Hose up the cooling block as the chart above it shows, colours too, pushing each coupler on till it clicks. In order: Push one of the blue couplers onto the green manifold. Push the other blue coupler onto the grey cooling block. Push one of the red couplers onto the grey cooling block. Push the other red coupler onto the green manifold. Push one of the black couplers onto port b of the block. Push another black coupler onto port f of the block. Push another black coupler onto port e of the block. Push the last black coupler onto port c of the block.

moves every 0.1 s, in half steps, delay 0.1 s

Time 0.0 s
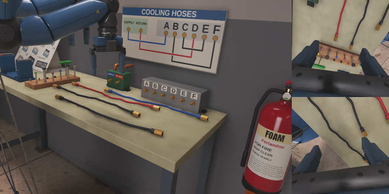C518 R468545450502600506589496546094e408510398 L418531533501600500457501410094e359494481

hold
B500497497
B500489490
R502500499 B500479480
B501469470
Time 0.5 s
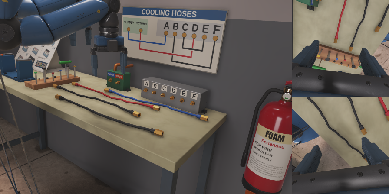C518 R471545447502600505590495544094e410510397 L422531531502600500455501411094e362494480

B501460462
B500454456
B499450453
B499449451
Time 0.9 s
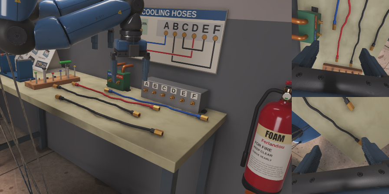C518 R493545427503600505594496533094e424510386 L455531516502600500444501417094e386494474

B499450451
B499453454
B500458459
B500465465
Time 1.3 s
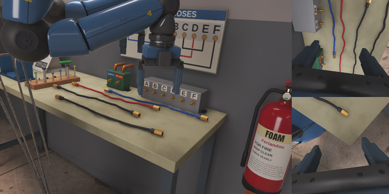C518 R515545398503600505598496519094e441510368 L490531492501600500433501426094e416494461

B500473473
B501483483
B501493493
hold
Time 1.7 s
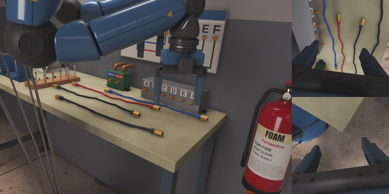C518 R524545383503600505599496511094e449510357 L506531479501600500428501431094e432494452

hold
hold
hold
hold
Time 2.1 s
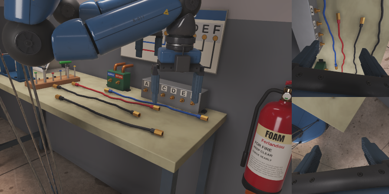C518 R523545385504600505599496512094e449510357 L504531481502600500428501431094e432494452

hold
hold
hold
hold
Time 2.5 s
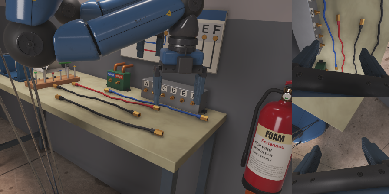C518 R524545384504600505599496512094e449510357 L506531479501600500428501431094e433494452

L498500501
R500508500e500508500 L500508500e500510500
R502526499e500526500 L501524497e500526500
R501540497e500538500 L501540497e500538500
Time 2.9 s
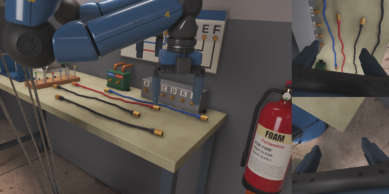C518 R523547384504600505599496512094e449511357 L505532480502600500428501431094e432494452

R500546500e497540499 L500548500e500542500
R498548501e497540499 L499548503e497542499
R498542501e500540500 L498542501e500542500
R500528500e503542501 L499528498e503538501
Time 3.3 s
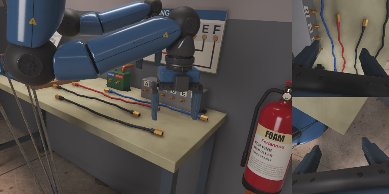C518 R523557384503600505599496512094e449520357 L505543480502600500428501431094e432503452

hold
hold
hold
hold
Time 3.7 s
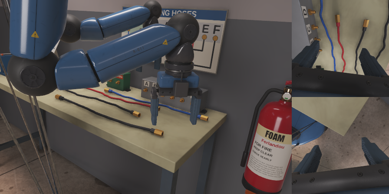C518 R524559384504600505599496512094e449525357 L505545480502600500428501431094e432508452

hold
R507498514499490498460 L490504512502508499468
R516494528498478496460 L481506524503516501500
R522492534496466493460 L478506527505524502500
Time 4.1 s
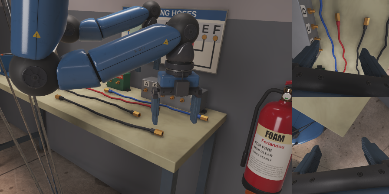C518 R525559386505600505598495517094e450525357 L504546481502600501425502434094e432508452

R524492537494456492500 L479506529506530503500
R523494540492450493500 L479506529507536505500
R523494540490446494500 L481506528508538507500
R524496542487442493500 L481506528509540509500
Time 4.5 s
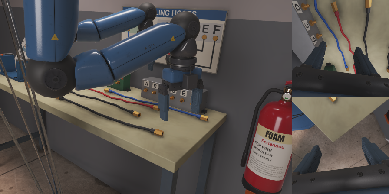C518 R530558395509600501586492550087e457526359 L499547487499600505411502455062e429510453

R523496544485438492460 L482506525508544512500
R521496545483434493467 L481508524507546514500
R519498546482434496500 L481508524506546515500
R518498547481434498500 L481508521504546516500
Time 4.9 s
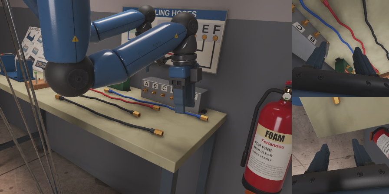C518 R534557405515599495552497585054e464526363 L495549493493599512401495487062e428510454

R515498546479434499500 L481508521505546518500
R514500545479434499500 L481508521503544519500
R512500545478434500500 L481510519501544520500
R511500544476436501500 L481510519499544521500
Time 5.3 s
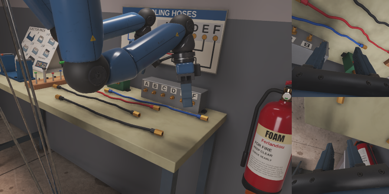C518 R538557415520597488504512599032e471525369 L491551498485597518404481521062e428510454

R509502543477436503500 L480510517498544521500
R509504543477436503500 L481512516498544521500
R509504543475436504500 L481512516496544522500
R508506541475436504500 L479512515494544523500
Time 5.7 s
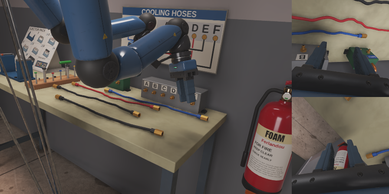C518 R540558425526595481457529585032e475524376 L486554502476594523421467552062e429510454

R507506539475436504500 L479512515494542523500
R506508537472436503500 L479514515494542523500
R506508537472436503500 L481514516492542524500
R505508536473438505500 L481516515490542525500
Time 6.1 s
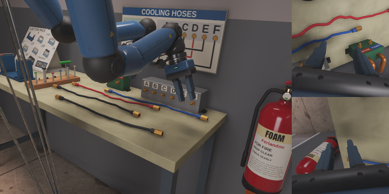C518 R541559434535591476423542547032e477523382 L482557505468591527449459575062e429510455

R505510536471438506500 L481516515490542523500
R504512534471438504500 L481516515490542523500
R505510531471438504500 L481516515488542524500
R504512529469440505500 L476516515486540525500
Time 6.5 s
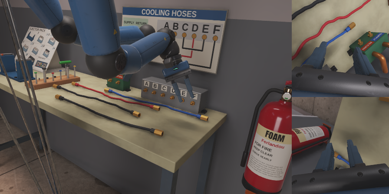C518 R542562442543586475410544497032e478521387 L478560508461586531484460590062e429510455

R506512529466440504500 L474516516484540526500
R508514528466440504500 L473518518484538526500
R511516526466442504500 L471518522484538526500
R513516525466444504500 L470520520484536526500
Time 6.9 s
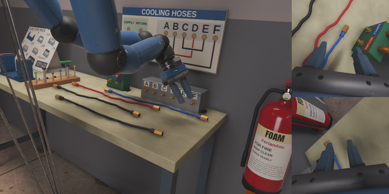C518 R544565448552581475422534447032e478520391 L472564512454582534519472594062e428510456

R512514523466446504500 L472520519483534524500
R514514522470450502500 L473518518485532523500
R515516524471454501500 L473520518487532523500
R515520528473460500500 L473522518490530519500
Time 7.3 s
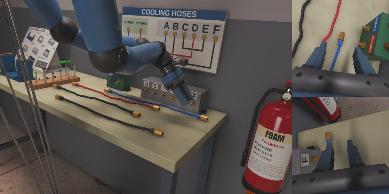C518 R547569453561576478450514415032e478519394 L465569517448577537547489588062e427510457

R517522532478466500500 L472524519492524515500
R517522529485478501500 L473526518495518512500
R517518525493488499500 L477522516498510505500
R511512512 L487512509501504502500
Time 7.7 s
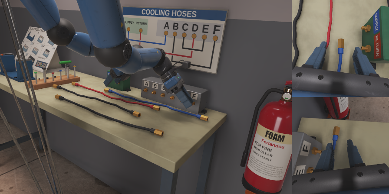C518 R551573460565573480470500405032e480516399 L459574521446573542561500579062e424512457

R504504503
R500498500501500502500 L499498498500500500500
hold
L500500500
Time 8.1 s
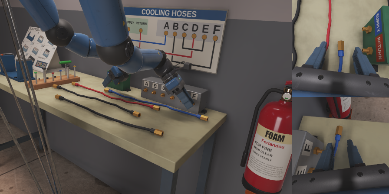C518 R551574461565573480471500404032e481515401 L458575521447573542562500578062e423512457

R500500500
R502500499500500500497 L500500500500500500470
R506502499500500500497
R512506498
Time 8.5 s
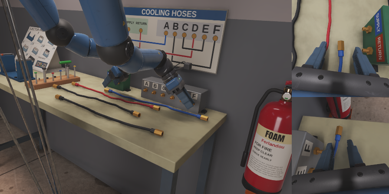C518 R552574461565573480471500404031e481515401 L458575521447573542562500578062e423512457

R517512498
R521518496
R522522495500502500500 L502504504
R521524496 L504508507
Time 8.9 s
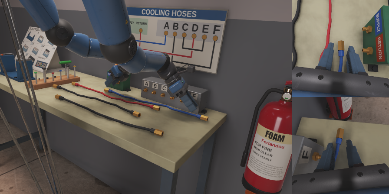C518 R556578460565573480471500404029e483514402 L458576521447573542562500578032e423512457

R518522500 L504516507
R517520498 L503524505
R516516496 L502530504
R512514496 L501532502
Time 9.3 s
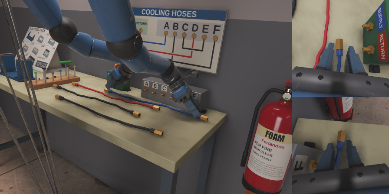C518 R560583460565573480470500405029e486511406 L459580523446573542562500578032e425510459

R509508500 L500524500
R507504501 L502514499
hold
hold
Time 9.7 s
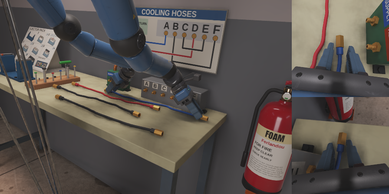C518 R562585460565573480470500404029e488510407 L459585523446573542562500579032e429508461

hold
R499500498500500500471 L497500499500500500468
hold
L500500500
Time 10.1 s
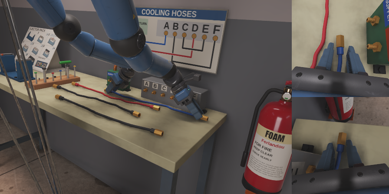C518 R562585460565573480470500404029e488510407 L459585523446573542562500578032e428508461

hold
hold
hold
hold
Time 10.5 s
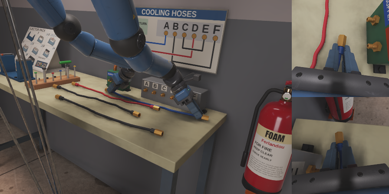C518 R562585460565573480470500404014e488510407 L459585523447573542562500578014e429508461

hold
R486490491499500498500 L500484500
R468480483 L503468496
R447468480500496500500 L501456493498508501500
R428460483500488500500 L498444492496516502500
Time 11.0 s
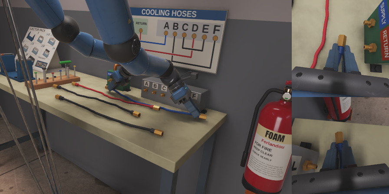C518 R558582457565573480471500404014e485513403 L460580523447573542563500578014e427509460

R415456492500476500500 L493442490496528505500
R407458503501466502500 L490446489494540505500
R407462516501460502500 L484456490493548508500
R413468527500456500500 L481464494495552512500
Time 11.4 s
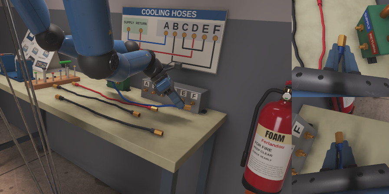C518 R539573456568573494490500400014e473522387 L458568521456574551580506560014e416517452

R418472533498452501500 L480474497496554513500
R423478538499452503500 L481480498496556513500
R427482542501452502500 L479484502496556513500
R432484547500454500500 L478490505497554513500
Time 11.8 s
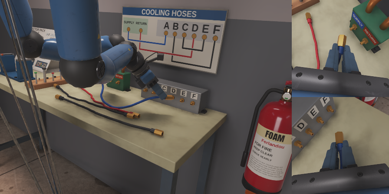C518 R521567463565574517526500403014e466525376 L453563520474573563596516522014e401523444

R436486551500454500500 L477494507500554513500
R439492556500454500500 L479498511503554514500
R442498562502454499500 L481506515504554516500
R445504567503456501500 L482514518506552515500
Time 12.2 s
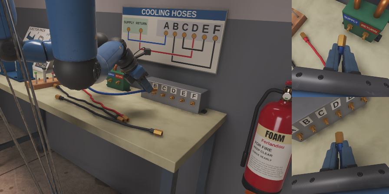C518 R507565475556573539558499419014e465525373 L449562522494571570595527481014e388526436

R449514571501460502500 L484524522506548512500
R457522574500464500500 L489532526506542511500
R474532567500474500500 L497540529503530505500
R488538556499484503500 L503546528501518502500
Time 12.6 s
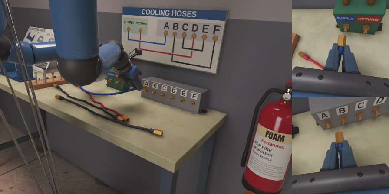C518 R496569491542573553579499439014e465525378 L445568527512568572580536452014e380526431

R499536537499492503500 L507538523498510501500
R504526521 L507528514
R504514507 L505512504
L500502500
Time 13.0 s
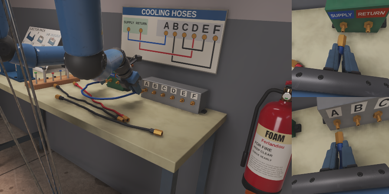C518 R496576498539574555582500443014e465523386 L447576532517569570577536447014e382526433

hold
hold
hold
hold
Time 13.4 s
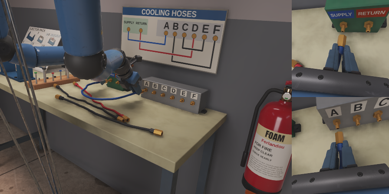C518 R496576498539574555582500443014e465523387 L447576532517569570577536447014e382526433

R503500505504496498500 L504502507507502496500
R506500511505492497500 L506504512512504492500
R509500513 L507504514508502494500
R510498515502498499500 L509500513
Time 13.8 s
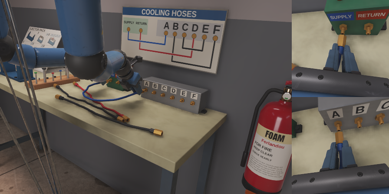C518 R496576499538572558584500445014e466523386 L448577534520565574577536447014e382526433

R510500515 L513498516
R513500516 L514498518
R516498523 L516500523
R522498534 L524500533
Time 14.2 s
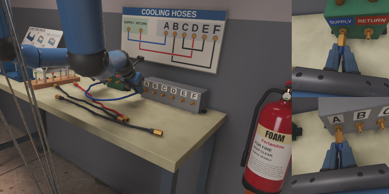C518 R498576502537572558584500446014e467522389 L449576536520565574577536448014e384526435

R528500542 L528500542
R531500547 L533502546
R531500547 L533502546
R527500544 L529502543
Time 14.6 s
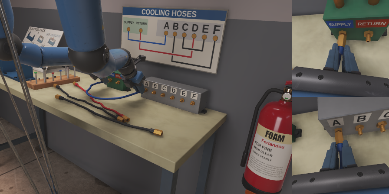C518 R499576503537574556584500446014e468520394 L450576537518566573577536448014e387526438

R516500528 L518502527
R504500512 L506502511
R499500503 L501502502
R497500499 L499502498
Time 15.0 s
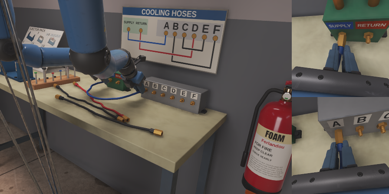C518 R500576503538573557584500445014e467521392 L450576538519565574578536448014e386526437

R497500499 L499502498
hold
hold
R499500503500500500518 L501502502500502500518
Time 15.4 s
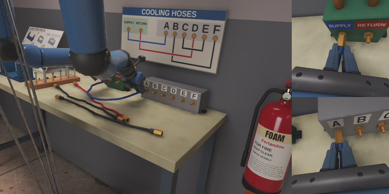C518 R500576503538572558584500445014e467521391 L450576538520564574578536448014e385526436

R499500503 L501502502
R499500503 L501502502
hold
L501500502
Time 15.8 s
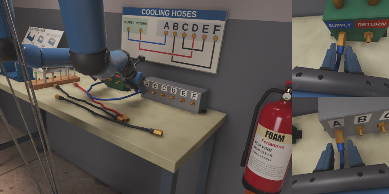C518 R499576504538572558584500445032e467521391 L450577538520564574577536448030e385526436

hold
hold
hold
hold
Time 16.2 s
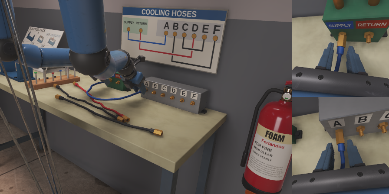C518 R499576504538572558584500446032e467521391 L450577538520564574577536447032e385526436

hold
R500494500 L500494500
R500482500e500484500 L500482500e500484500
R500466500e500466500 L500466500e500466500
R500452500e500458500 L500452500e500458500
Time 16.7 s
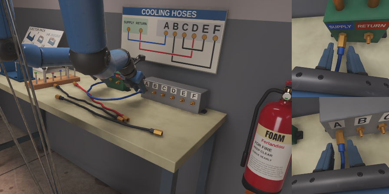C518 R499574504538572558584500446032e467520391 L450575538520564574577536447032e385525436

R499448498e499460498 L499448498e499460498
R499454498e499460498 L499454498e499460498
R500462500e500460500 L500462500e500460500
R500474500e501460502 L500474500e501460502
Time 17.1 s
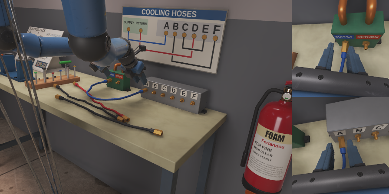C518 R499563504538572558584500446032e467511391 L450564538520564574577536448032e385516436

Re501474502 Le501476502
hold
hold
hold
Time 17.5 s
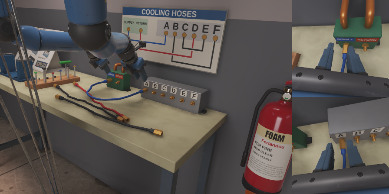C518 R499561504538572558584500446032e467505391 L450561538520564574577536447032e385510436

hold
R495498482499508498530 L488498499501494497530
R489498465499518498500 L477498499501486497500
R481500451499530498500 L468500499500478496500
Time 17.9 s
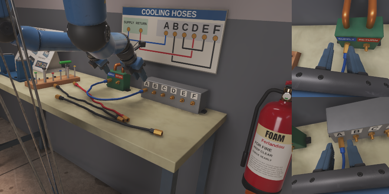C518 R499560501541572556581499442032e466506390 L449561538518564575579535450035e385510436

R478500444500540500500 L461502498500472491500
R479502441499548503500 L457506500498468488500
R480504440499552503500 L457508500497466486500
R480506439499556503500 L458508501499462485500
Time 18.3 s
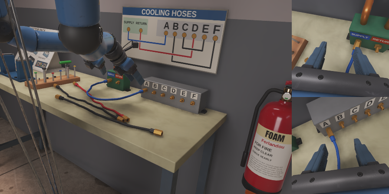C518 R494561489556573541559500419062e463507386 L440562538507564577591528469062e383510434

R480508436500562504500 L455510505499458485500
R482510435502564504500 L454510510499456485500
R484512434502566504500 L450512512501456484500
R487514435500566504500 L450514512502454483500
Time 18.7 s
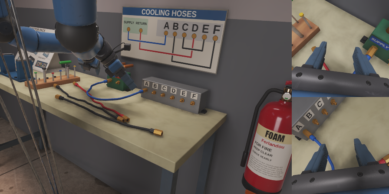C518 R490563474566574513517502401062e460507388 L430564539490564576599517499062e384510435

R488516438500566504500 L454514510503454485500
R491516444500564504500 L460514509503456489500
R494516449500560504500 L464516505504458491500
R493518452497554504500 L470514502505462493500
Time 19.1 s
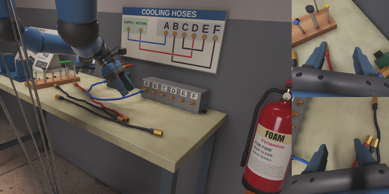C518 R488566461563576481468503405062e460505394 L420568541471564571594506533062e387510439

R490520455496550500500 L471516497507466496500
R488524455495544498500 L472518494508470498500
R488528455496538497500 L473520491509474500500
R489528461496524497500 L478518496507482501500
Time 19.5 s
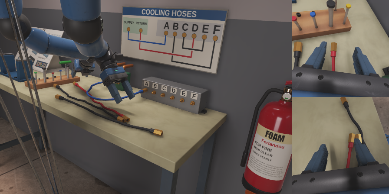C518 R486571451552575458437501423062e461502399 L414572540456561566583500555062e391509443

R492522471496510497500 L481516498504490503500
R495512482497504499500 L488510499
hold
hold
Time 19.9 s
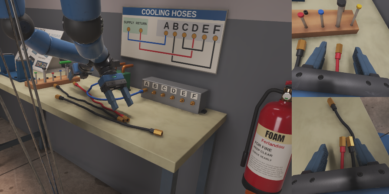C518 R485575445549573452430500429062e461502400 L410575540451559564579500561062e392509446

hold
R503502501500498500463 L500500500500500500470
R503504501
R504506498500498500500
R504510498
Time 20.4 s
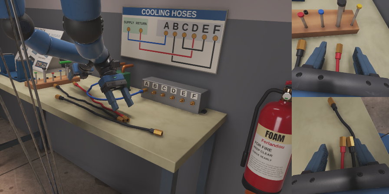C518 R485576446549573453431500428059e461502400 L410575540451559564579500561059e392509445

R504514498 L500502500
R502514499 L500508500
R500516500 L500518500
R500518500 L500526500
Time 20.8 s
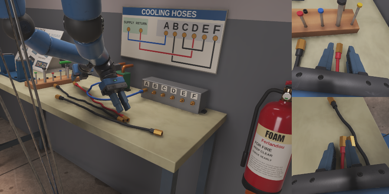C518 R486579445550573453431500428025e461502401 L410576540451559564579500561032e393509446

R500520500 L500530500
R500518500 L500530500
R500514500 L500522500
R499512498 L499514498
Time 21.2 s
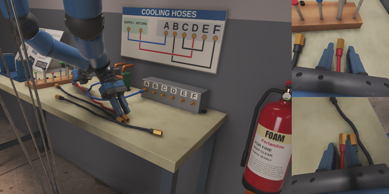C518 R486583445550573453431500428025e461500404 L410583540451559564579500561032e395508449

L499506498
hold
hold
R500500500500498500475 L500500500500500500468
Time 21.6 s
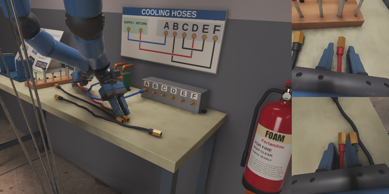C518 R486584445550573453431500428025e461500405 L410584540451559564579500561032e396508450

L500500500
hold
hold
hold
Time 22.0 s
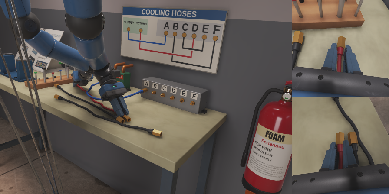C518 R486584445550573453432500427015e461500405 L410584540451559564579500561015e396508450

hold
hold
hold
R498482501 L503482496
R500464504501498502500 L507464492502502499500
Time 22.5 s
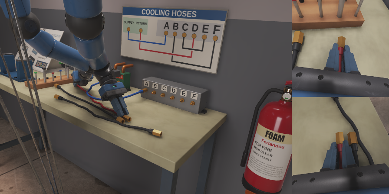C518 R486584445550573453432500427013e461500405 L410584540451559564579500561013e396508450

R505448509501488502500 L515448485501510497500
R511438512501476502500 L521438480499520498500
R516442514501464502500 L527442477499528498500
R519452515499454503500 L531452477499534498500
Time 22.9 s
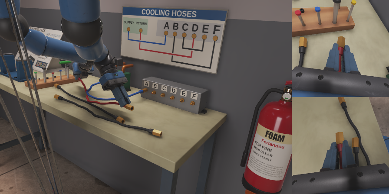C518 R487572448554574461442499419013e461504396 L414572537459560569585499552013e390510441

R521462519498450501500 L536462474500538500500
R522470520498448501500 L540470473500540500500
R523478522496446500500 L540478473500540500500
R524482524495446498500 L542482472501540502500
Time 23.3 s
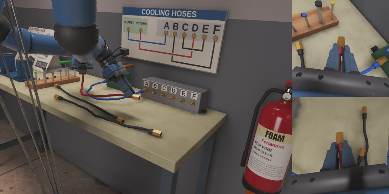C518 R492564452564575483477497403013e461507385 L423564531481560577597499525013e380510431

R530484523495446498500 L541484474501540502500
R538488521496448500500 L543488478500538500500
R542492521496448500500 L544492480500538500500
R544496524496446497500 L545496479502538499500
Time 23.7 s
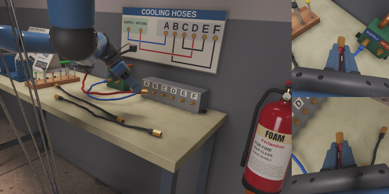C518 R499562457567574506517493402013e463509375 L432561526504560580600500496013e374510425

R545500526496446497500 L546500481502536499500
R548504527496446497500 L547506482502536499500
R550510531497446495500 L552512487502536499500
R551518534497448495500 L555518489503536501500
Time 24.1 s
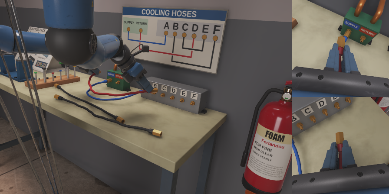C518 R509562463560574531555489417013e464510367 L442562522526559577595500468013e371509423

R556528539498454496500 L555526494503534501500
R559536539501462497500 L552534500502528499500
R551540537501474497500 L544538507499520498500
R539542532500484500500 L533540512497514499500
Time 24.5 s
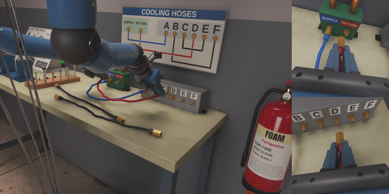C518 R521568472550572548578487439013e465510369 L454568521543557570585501447013e375510426

R524534524501490502500 L522534511498508501500
R512524514 L512524510498504501500
R505514504 L505512504
R500504500499500503500
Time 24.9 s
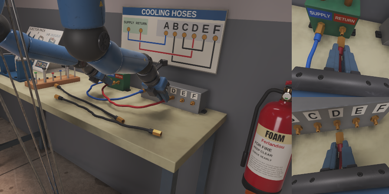C518 R526575477547572551581487443013e469509375 L459575524546558567582500443013e380510431

hold
hold
hold
hold
R504498507496494502500 L505502504502502499500
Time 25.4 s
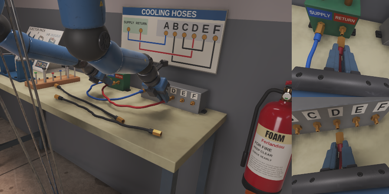C518 R526575476546573551581488443013e469509376 L459575524546559567582500443013e380510431

R506496512495490503500 L510502511503502496500
R509496513496492502500 L512502514503500496500
R511498512 L512500514
R510498515 L512500514
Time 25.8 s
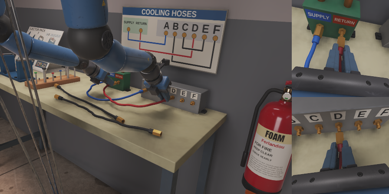C518 R527575479543574551584488447013e471509379 L460575526547557567582499443013e382510433

R512498519 L511498517
R518496527 L516496523
R525496535 L525498535
R531496543 L531498543
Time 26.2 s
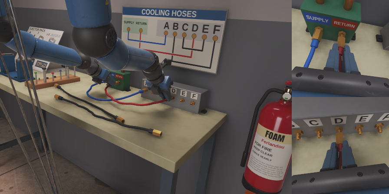C518 R529575481542576550584488448013e473507383 L462576528547558567582499443013e385510436

R537496550 L536498547
R537496550 L536498549
R533496546 L534498543
R522496529 L522498529
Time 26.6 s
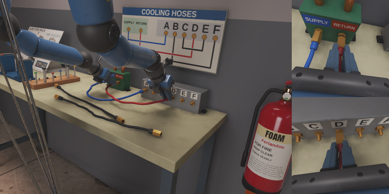C518 R530575482541577548584488448013e475506388 L462576529546559566582500443013e387510439

R510496515 L511496512
R504496507 L505496504
R501496502 L502496499
R501496502 L503496501
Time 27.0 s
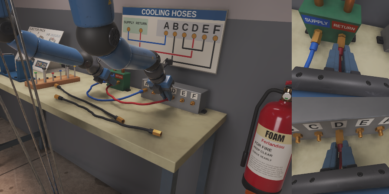C518 R530575482542576550584488448013e473507384 L463576529546558567582499443013e385510436

hold
hold
R499494498 L496498493
R500494496 L492498488500500500500
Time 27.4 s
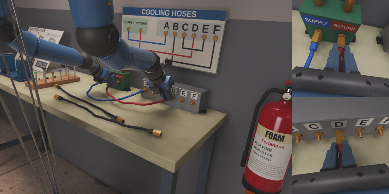C518 R530575482542575550584488447013e473507383 L463576529547557567582499443013e385510436

R508494507 L500498500
R518494522 L513498516
R528494537 L524498533
R536494549 L535498545
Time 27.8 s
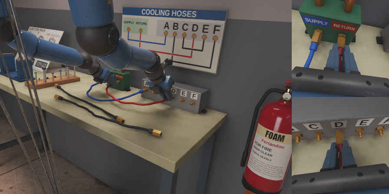C518 R530575482542576550584488448013e474507385 L463576529547558567582499443013e386510437

R537494550504500495500 L535498545
R535494545 L530498541
R522494529 L519498524
R512494514 L506498508
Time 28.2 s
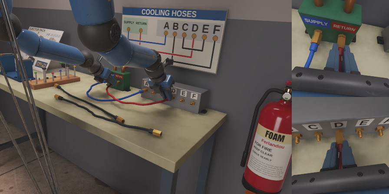C518 R530575482541578547584488448013e475506388 L463576530545560566583500444013e388510439

R505494504 L499498498
R502494499 L495498491
R503494501 L495498491
hold
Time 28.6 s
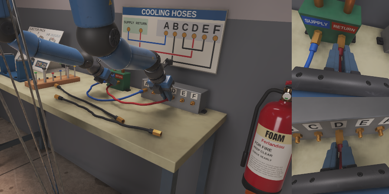C518 R530575482542576550584488448013e473507384 L463576530546558567583499444013e385510436

hold
R504494503504500498519 L497500495500500500519
R505494504 L497500495
L497500495
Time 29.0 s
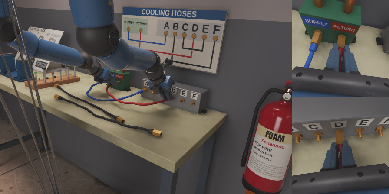C518 R530575482542576550584488447013e473507383 L463576530547557568583499444013e385510436

R503492501501500497500 L496496493
R495480491501502497500 L489484483501498502500
R484472472501508497500 L479472473501492502500
R475462452503520496500 L464464456499482503500
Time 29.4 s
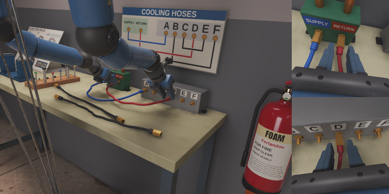C518 R530573482543575550584487447032e473508382 L462574528546557568583500444032e384510435

R470460437504532498500 L451458444495470503500
R469466426506542499500 L440464441492458502500
R473476422506548499500 L437472443490450503500
R476486422506550499500 L436482445492446502500
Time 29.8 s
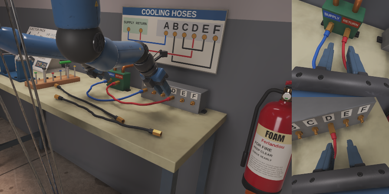C518 R524565469555573542570488429032e466510370 L452566517529561574593500463032e374510426

R479492425508552498530 L438492449494444501530
R482498430507552496500 L439498452494444501500
R483502432506550495500 L441502452494442501500
R484506434505550493500 L445506454495442498500
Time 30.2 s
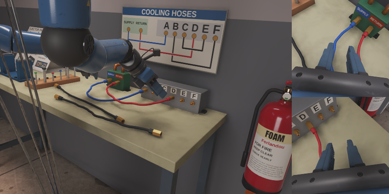C518 R520563453568570522538492408032e463510362 L438563505498565576600499504039e369509426

R485508436505550493500 L447508458495444498500
R487510439505548493500 L449510459496444500500
R490512442503548492500 L450514460496442500500
R491516444503548492500 L451518462495444498500
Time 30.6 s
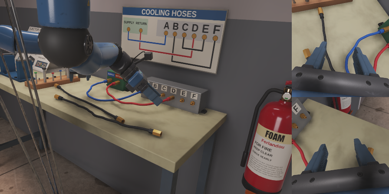C518 R517564438576565498501496400062e463510361 L426565495468567567589498545062e372510429

R489520445503548492500 L453520466495446498500
R490524446501542493500 L454526468496452500500
R491530453501536493500 L456532471496458500500
R492534463499524494500 L467534479498474501500
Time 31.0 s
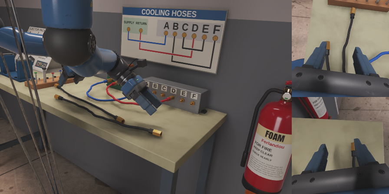C518 R515569426575561473467499406062e464510365 L416569487445569547564499577062e376510430

R495532478498512496500 L479532486500488500500
R499518489 L491520491
R501506497
hold
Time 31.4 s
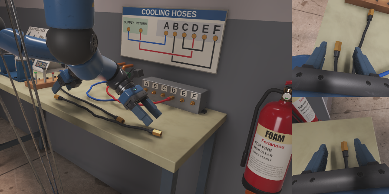C518 R514575420573558464456500410062e464510368 L411575484440570539554499584062e377510430

hold
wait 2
R496504497500500500470 L499504498500500500470
R495510494500502500500 L498508496
R495516494 L498516496
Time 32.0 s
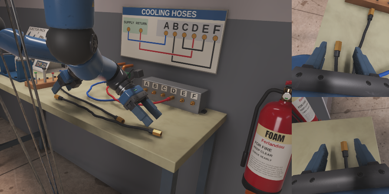C518 R514575420573558464456500410062e464510368 L411576484440570539554499584062e376510430

R495524496 L498524496
R496530497 L498530496
R498532501 L499532498
R500524500 L500524500498500501500
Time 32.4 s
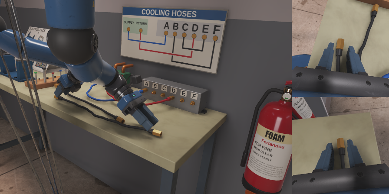C518 R513580419573558463455500411032e464510369 L410581483440570539554499584032e378510431

R500514500 L502512499
L502504499
hold
hold
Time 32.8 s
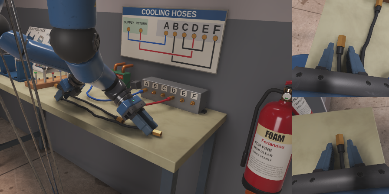C518 R513584419573558463455500411032e464510372 L411584483439570539554500584032e379510431

R500500500501500502468 L498500501500500500468
R500500500
hold
hold
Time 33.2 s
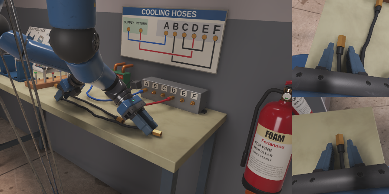C518 R513584419572559464455500411032e464510371 L410585483439570539554500584032e379510431

hold
hold
hold
hold
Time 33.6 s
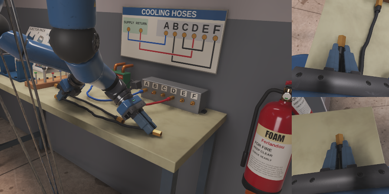C518 R513584419572559464455500411013e464510371 L410585483439570539554500584013e379510431

R498484501503500501500 L505484497499500498500
R499466503504496503500 L512466496498502496500
R505452504505486502500 L525450496497508495500
R508442507506474499500 L541440497497516495500
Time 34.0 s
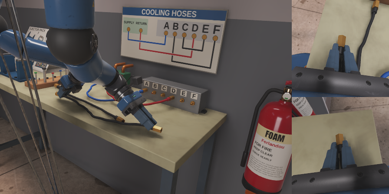C518 R513579420572561467457501409013e464510368 L412580483441571539555500583013e378510431

R513446511506462495500 L555444497495528496500
R518456518506456490500 L565452496496538497500
R522466525509452486500 L573462494499544498500
R521474532510450484500 L580470493502550499500
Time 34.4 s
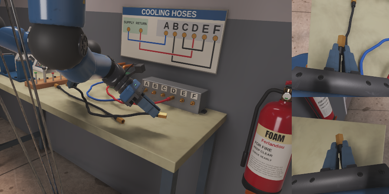C518 R516568423581558493486507401013e463510353 L425568482454574549573500568013e377510431

R524482533510452481500 L583476491503552501500
R528486533511452478500 L584480488503550501500
R528490528510452477500 L585484490503550501500
R527494526508452476500 L585488494503550501500
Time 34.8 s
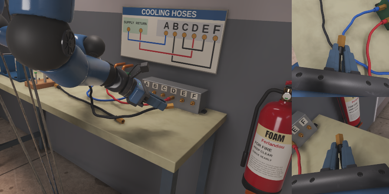C518 R522564430585545528524514404013e460508342 L444563480476572565594500535013e379510432

R525496530505452479500 L584492497503548501500
R525498535502452483500 L586494501502548499500
R526502538502458490500 L588498504502546499500
R530506541500462500500 L586502505502544499500
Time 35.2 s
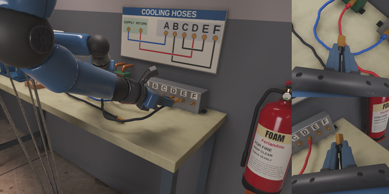C518 R527563437575532558558511419013e453507339 L463561480501571571600500498013e383510433

R536508544501468511500 L588506509502544499500
R540508547502470517500 L589510510502544499500
R540508547498470519500 L588514513502540499500
R539514545490472516500 L585518517502538499500
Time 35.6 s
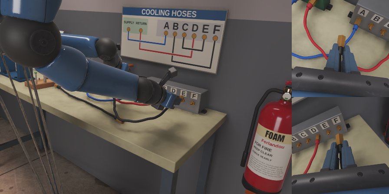C518 R535565448555536575575517436013e452509350 L482563482524570568594501466013e389510433

R538522543480476513500 L582524519499532498500
R537524542473482509500 L574530520499526498500
R534528539474492507500 L561534522497518499500
R526530534480500506500 L545536522497510499500
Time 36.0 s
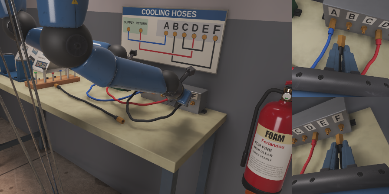C518 R544570457540552576583515446013e463510362 L500569487539569561584501445013e399509436

R516526526488502504500 L530532518
R508520516494504501500 L515524512498502501500
R504510507 L505510506
hold
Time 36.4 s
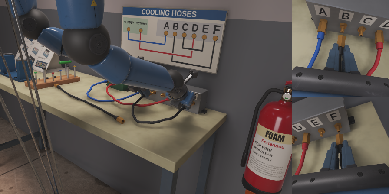C518 R547575462540559570582512443013e471510369 L506576491541570558582500443013e409506439

hold
hold
hold
L500500500
R502500504 L502500504
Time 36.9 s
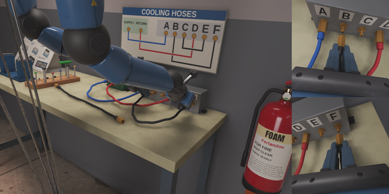C518 R547575462540559570582512443013e471510370 L506575491541570558582500443013e409506439

R506500511498500501500 L506500508
R507498514 L511500512498500501500
R510500515 L510500515
R510500515 L510498515
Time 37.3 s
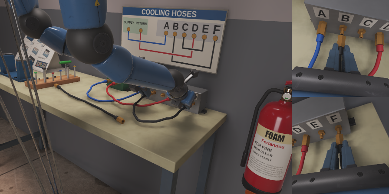C518 R548575464540559570581512443013e473509371 L507576492541571558582500443013e411505440

R511498517 L513498516
R513498520 L515500519
R522498529 L521498527
R529498539 L529498539
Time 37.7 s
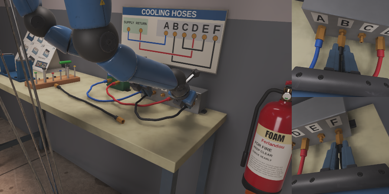C518 R550575467540560569581512443013e475509374 L509576495540571558582500443013e414504442

R533498546 L535498545
R537498550 L538498548
L537498546
R526498534 L528500533
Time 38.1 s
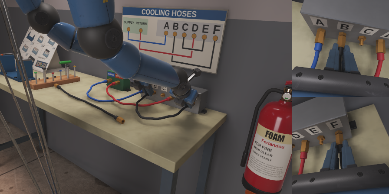C518 R551575468538562569581512443013e479507378 L510576496539573556582501443013e419501444

R513498516 L515500515
R503498505 L506500503
R498498501 L499500498
R497498499 L498500496
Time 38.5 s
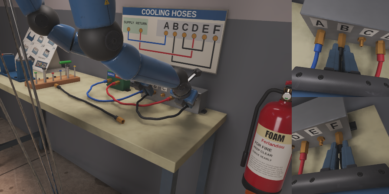C518 R551576468539561569581512443013e477508376 L510576497540572557582500443013e416503443

hold
hold
R499498503502498499519 L500500500500500500519
R500498504 L501500502
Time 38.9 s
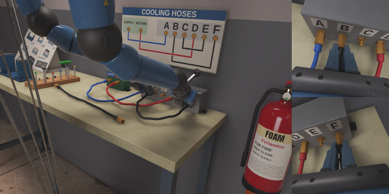C518 R551576468540560570581512443013e476509375 L510576497540571558582500443013e415504442

R499498503500500500500
R498496501 L497498499
R491488491508496498500 L488486495
R481478481516494496500 L474474489502496499500
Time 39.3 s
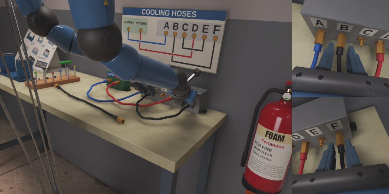C518 R551575468540560570582512443032e476509375 L510575496540571558582500443032e415504442

R467474475522502495500 L455468492504490498500
R456474476528510492500 L438466498504486498500
R446480474525518487500 L424470505502480499500
R443484473518524482500 L412478512502474499500
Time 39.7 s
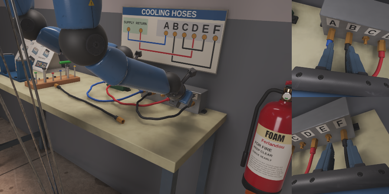C518 R545570464542546578581518445032e468510367 L501569495537569562585500448032e404507439

R439490473508526480500 L405484517502470499500
R436490472502526481500 L403486521502468499500
R440488470501532488500 L405488525502466499500
R445490472503538501500 L405492525502466499500
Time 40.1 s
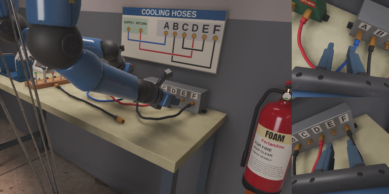C518 R532568457562533571572512431032e459510355 L480565498524569569595500467032e391510435

R450492477504542512500 L403496525503466501500
R450496481498546519530 L402498528503464501530
R445496486495546525500 L404498532502464499500
R443496489492546529500 L405500533502464499500
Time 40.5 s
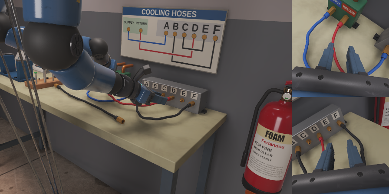C518 R520566452579538549546516413032e462510352 L459564503505568573600499493032e382510433

R440496488490546528500 L402502537503462501500
R440496484490544528500 L402504537503460501500
R442496480490544525500 L402506537503460501500
R446500478490544523500 L399506536503458501500
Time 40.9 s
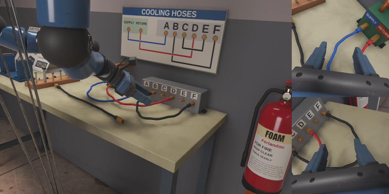C518 R506566448580557518511515402062e463510361 L437564511485567573598499522062e377510430

R447504480490546521500 L398510534504458503500
R446506483493548517500 L401514531505458504500
R444512488496550513500 L403516530505458506500
R444518493496550509500 L404520527506460508500
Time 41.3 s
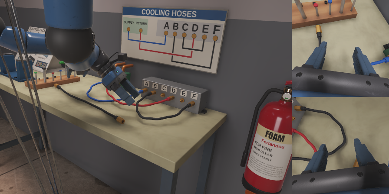C518 R493567443571569488477507403062e462510373 L415566518461565566586499551062e378510429

R453524495497542504500 L415524523507468505500
R461530495497532499500 L431528520505476504500
R475528495495522498500 L452528516503486505500
R485522497494514501500 L472526510
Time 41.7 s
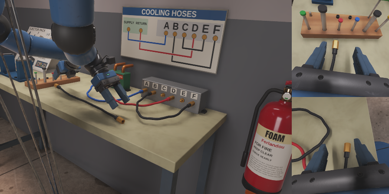C518 R482572441562571465448503415062e459507386 L396572523443560556570500571062e381510432

R492514497 L488514504
R499504498500502500500 L497504499
hold
hold
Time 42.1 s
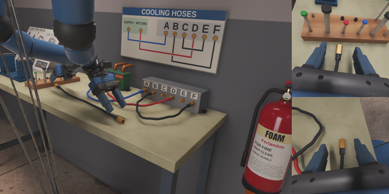C518 R480575440559569459443500418062e458505391 L392575525441559555569500573062e382510433

hold
hold
R500504500500500500470 L500504500502500499470
R498510501 L500510500
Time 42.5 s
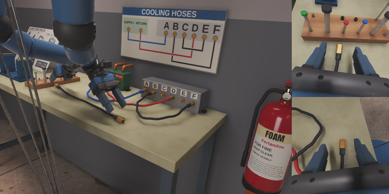C518 R480575440559569459443500418062e458506391 L392575524441559556569500573062e382510433

R498516501 L502516499
R498524501 L503522501
R500530500 L500530500
R500532500 L500532500
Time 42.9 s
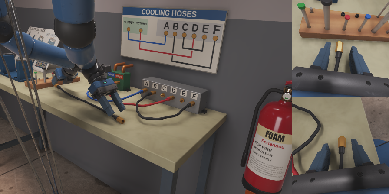C518 R480580440559569459443500418043e458505393 L392580524441559556569500573037e383510434

R501524502 L500524500
R500514500 L500514500
hold
R500500500
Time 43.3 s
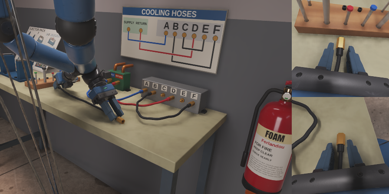C518 R480585440559569459443500418032e457503397 L392584525441559556569500573032e384510436

R500500500500500500468 L499500498500500500468
hold
L500500500
hold
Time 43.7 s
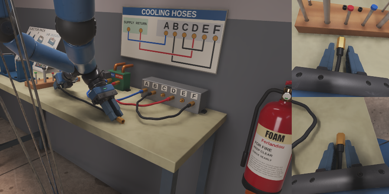C518 R480585440559569459443500418018e457503397 L392584524441559556569500573022e384510436

R500498500
hold
hold
hold
R499484503501498502500 L505484497
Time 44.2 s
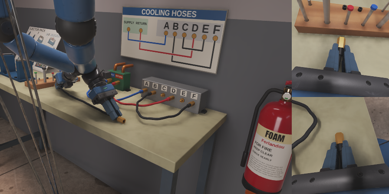C518 R480585440559569459442500418013e457503397 L392584524441559556569500573013e384510436

R500466504502496504500 L514466493497500499500
R506452503504488503500 L531452486495504496500
R515444503508478503500 L546444481497512495500
R523448501512466501500 L562446477497522495500
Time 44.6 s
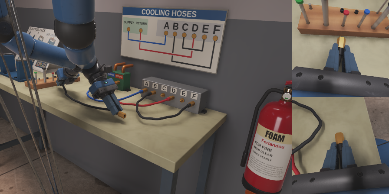C518 R481578441560571463446501416013e458506390 L396578523443561556570500572013e383510434

R529454503512458496500 L574454473498528492500
R531462507512452492500 L584462470499534494500
R532472510512450489500 L589470468500538496500
R536482513514452484500 L591476462500540496500
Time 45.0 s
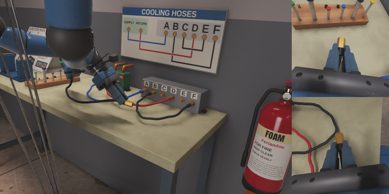C518 R486568442568572488474509404013e461510372 L412568517459564565583497555013e377510429

R540488516517454480500 L593480459500542496500
R542492516516458478500 L595484453501542497500
R544496520518460477500 L594488451504540498500
R548500523518460475500 L594492451504540498500
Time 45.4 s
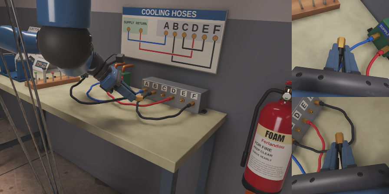C518 R495565446576562521510521403013e464510357 L432563508483564575596495527013e373510428

R549502522518458473500 L592492452503538496500
R549502517518456473500 L592494455503536496500
R545502513515454477500 L591496458503534496500
R538504512509454482500 L593498461501534497500
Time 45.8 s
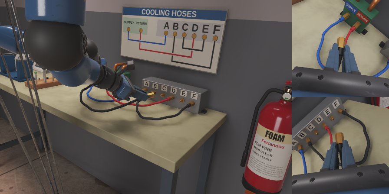C518 R506565451574542552545527415013e463509346 L453561498506561579600493498013e374510430

R534506514505456488500 L593500463501532497500
R536508517504462500500 L593504467502530495500
R539510523504468512500 L593506470500528496500
R542508525501474520500 L592508473500528496500
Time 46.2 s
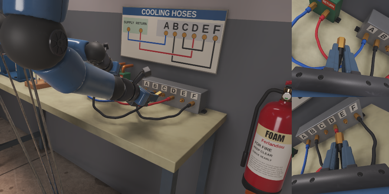C518 R514565454556533576572527436013e456508344 L474562490527559576596491473013e381510432

R544508524497476524500 L590512474500526496500
R544508524489476522500 L586514476499524498500
R546512524479476515500 L584516479499522498500
R546516524469482509500 L580522486499518498500
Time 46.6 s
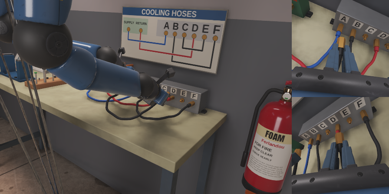C518 R524567460534542584578536450013e457510354 L494564485542559569589489455013e392510434

R547520525463488506500 L576526490499516498500
R542524525466496504500 L568530496497512499500
R533526525474504502500 L553532502496508502500
R518524522485506501500 L534528505
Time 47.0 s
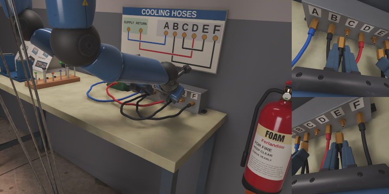C518 R534571466524563574581528449013e468510367 L511570483551558563582488445013e407507436

R508518516493504499500 L517522507
R504510507 L506512503
hold
hold
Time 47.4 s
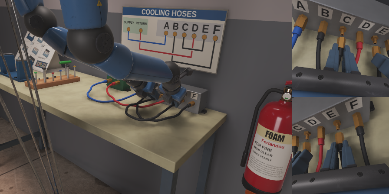C518 R537576469526569568580524445013e472509372 L516575484552559562582488443013e416504438

hold
R503498505504500498500 L504500507498500501500
R506498512507500496500 L509500513496500502500
R510498515 L513500516
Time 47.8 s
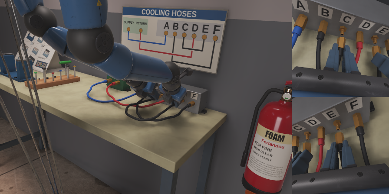C518 R537576470526568569580524445013e472509372 L517575485551560561582488443013e416503438

R510500515 L512500514
R510500515 L510500515
R511498517 L511498517
R516498523 L516498523
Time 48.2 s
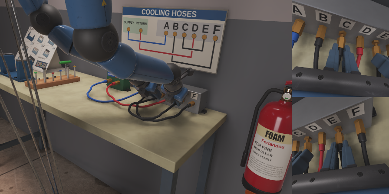C518 R539576473527566570580525446013e475509375 L519576488551561561582488443013e420502439

R525498535 L525498535
R531498543 L531498543
R536498549 L536498547
R536498549 L536498547
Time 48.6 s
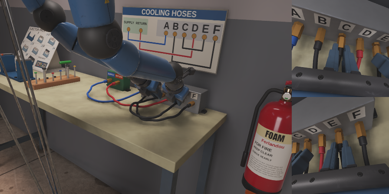C518 R540576474526568569580525446013e478507379 L520576489551562560581488443013e424499441

R531498543 L532498540
R517498525506502495500 L518498522
R507498510 L506498508
R499498503 L501498502
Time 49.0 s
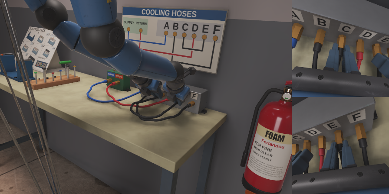C518 R541576475526568569580524445014e478507380 L520576490550563560582489443013e425499442

R496498500 L496498497
R496498502 L497498499
hold
hold
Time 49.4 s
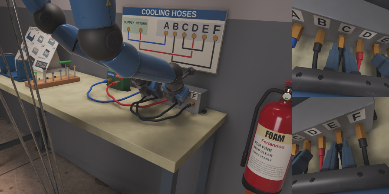C518 R541576475528566570580524445014e476508377 L520576490551561560582488443013e422501441

R499498503500498500519 L498498501502500499518
R499498503 L501498502
R499498503
R498496501
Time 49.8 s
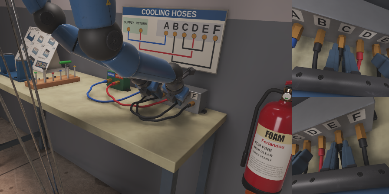C518 R541576475527566570580524446018e476508377 L520576490551561560582488443013e422501441

R494490492 L494490492
R489482483 L487480484
R486470473 L479470477
R483462466502500499533 L473462474500500500533
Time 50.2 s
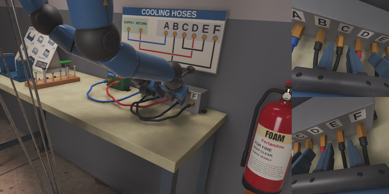C518 R540574474527566570581524446033e474509375 L519573488551561561581488443031e418502439

R479456459 L466456468
R475452452500500500500 L461452464
R476448445 L455450460
R476450440 L452450459
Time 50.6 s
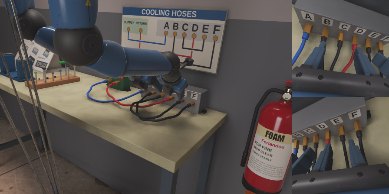C518 R535564465527566570581524446045e466510365 L512564481551561560581488443064e406507436

R476454445 L455454460
R481462454 L462460466
R489478474 L476478481
R498494492 L494494497
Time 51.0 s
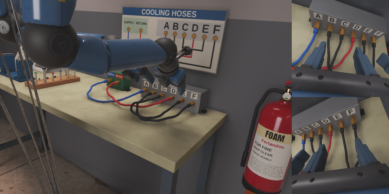C518 R530554452527566570581524446066e457510356 L502554472551561560581488443064e393510433

hold
hold
hold
hold
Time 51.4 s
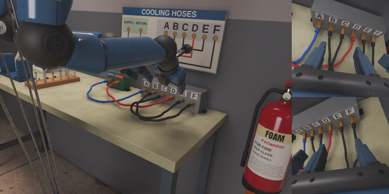C518 R530553451527566570581524446066e456510355 L502553472551561561581488443064e392510433

R497498499 L498498496
hold
hold
hold
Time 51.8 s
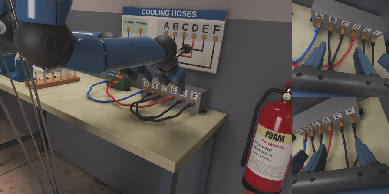C518 R530553451527566570581524446066e456510355 L502553471551561561581488443064e392510433

hold
hold
R499498498
hold
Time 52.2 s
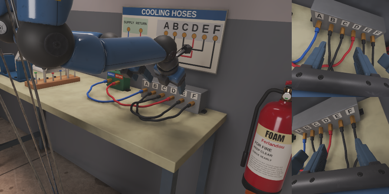C518 R530553451527566570581524446066e456510355 L502553472551561561581488443064e392510433

hold
hold
hold
hold
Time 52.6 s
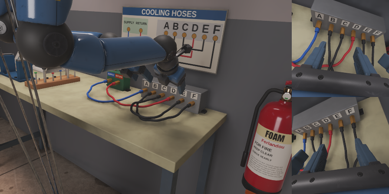C518 R530553451527566570581524446066e456510355 L502553472551561561581488443064e392510433

hold
hold
hold
hold
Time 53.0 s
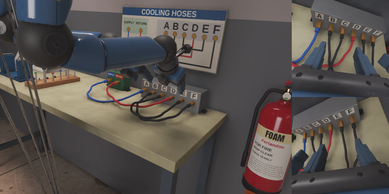C518 R530553451527566570581524446066e456510355 L502553472551561561581488443064e392510433

done
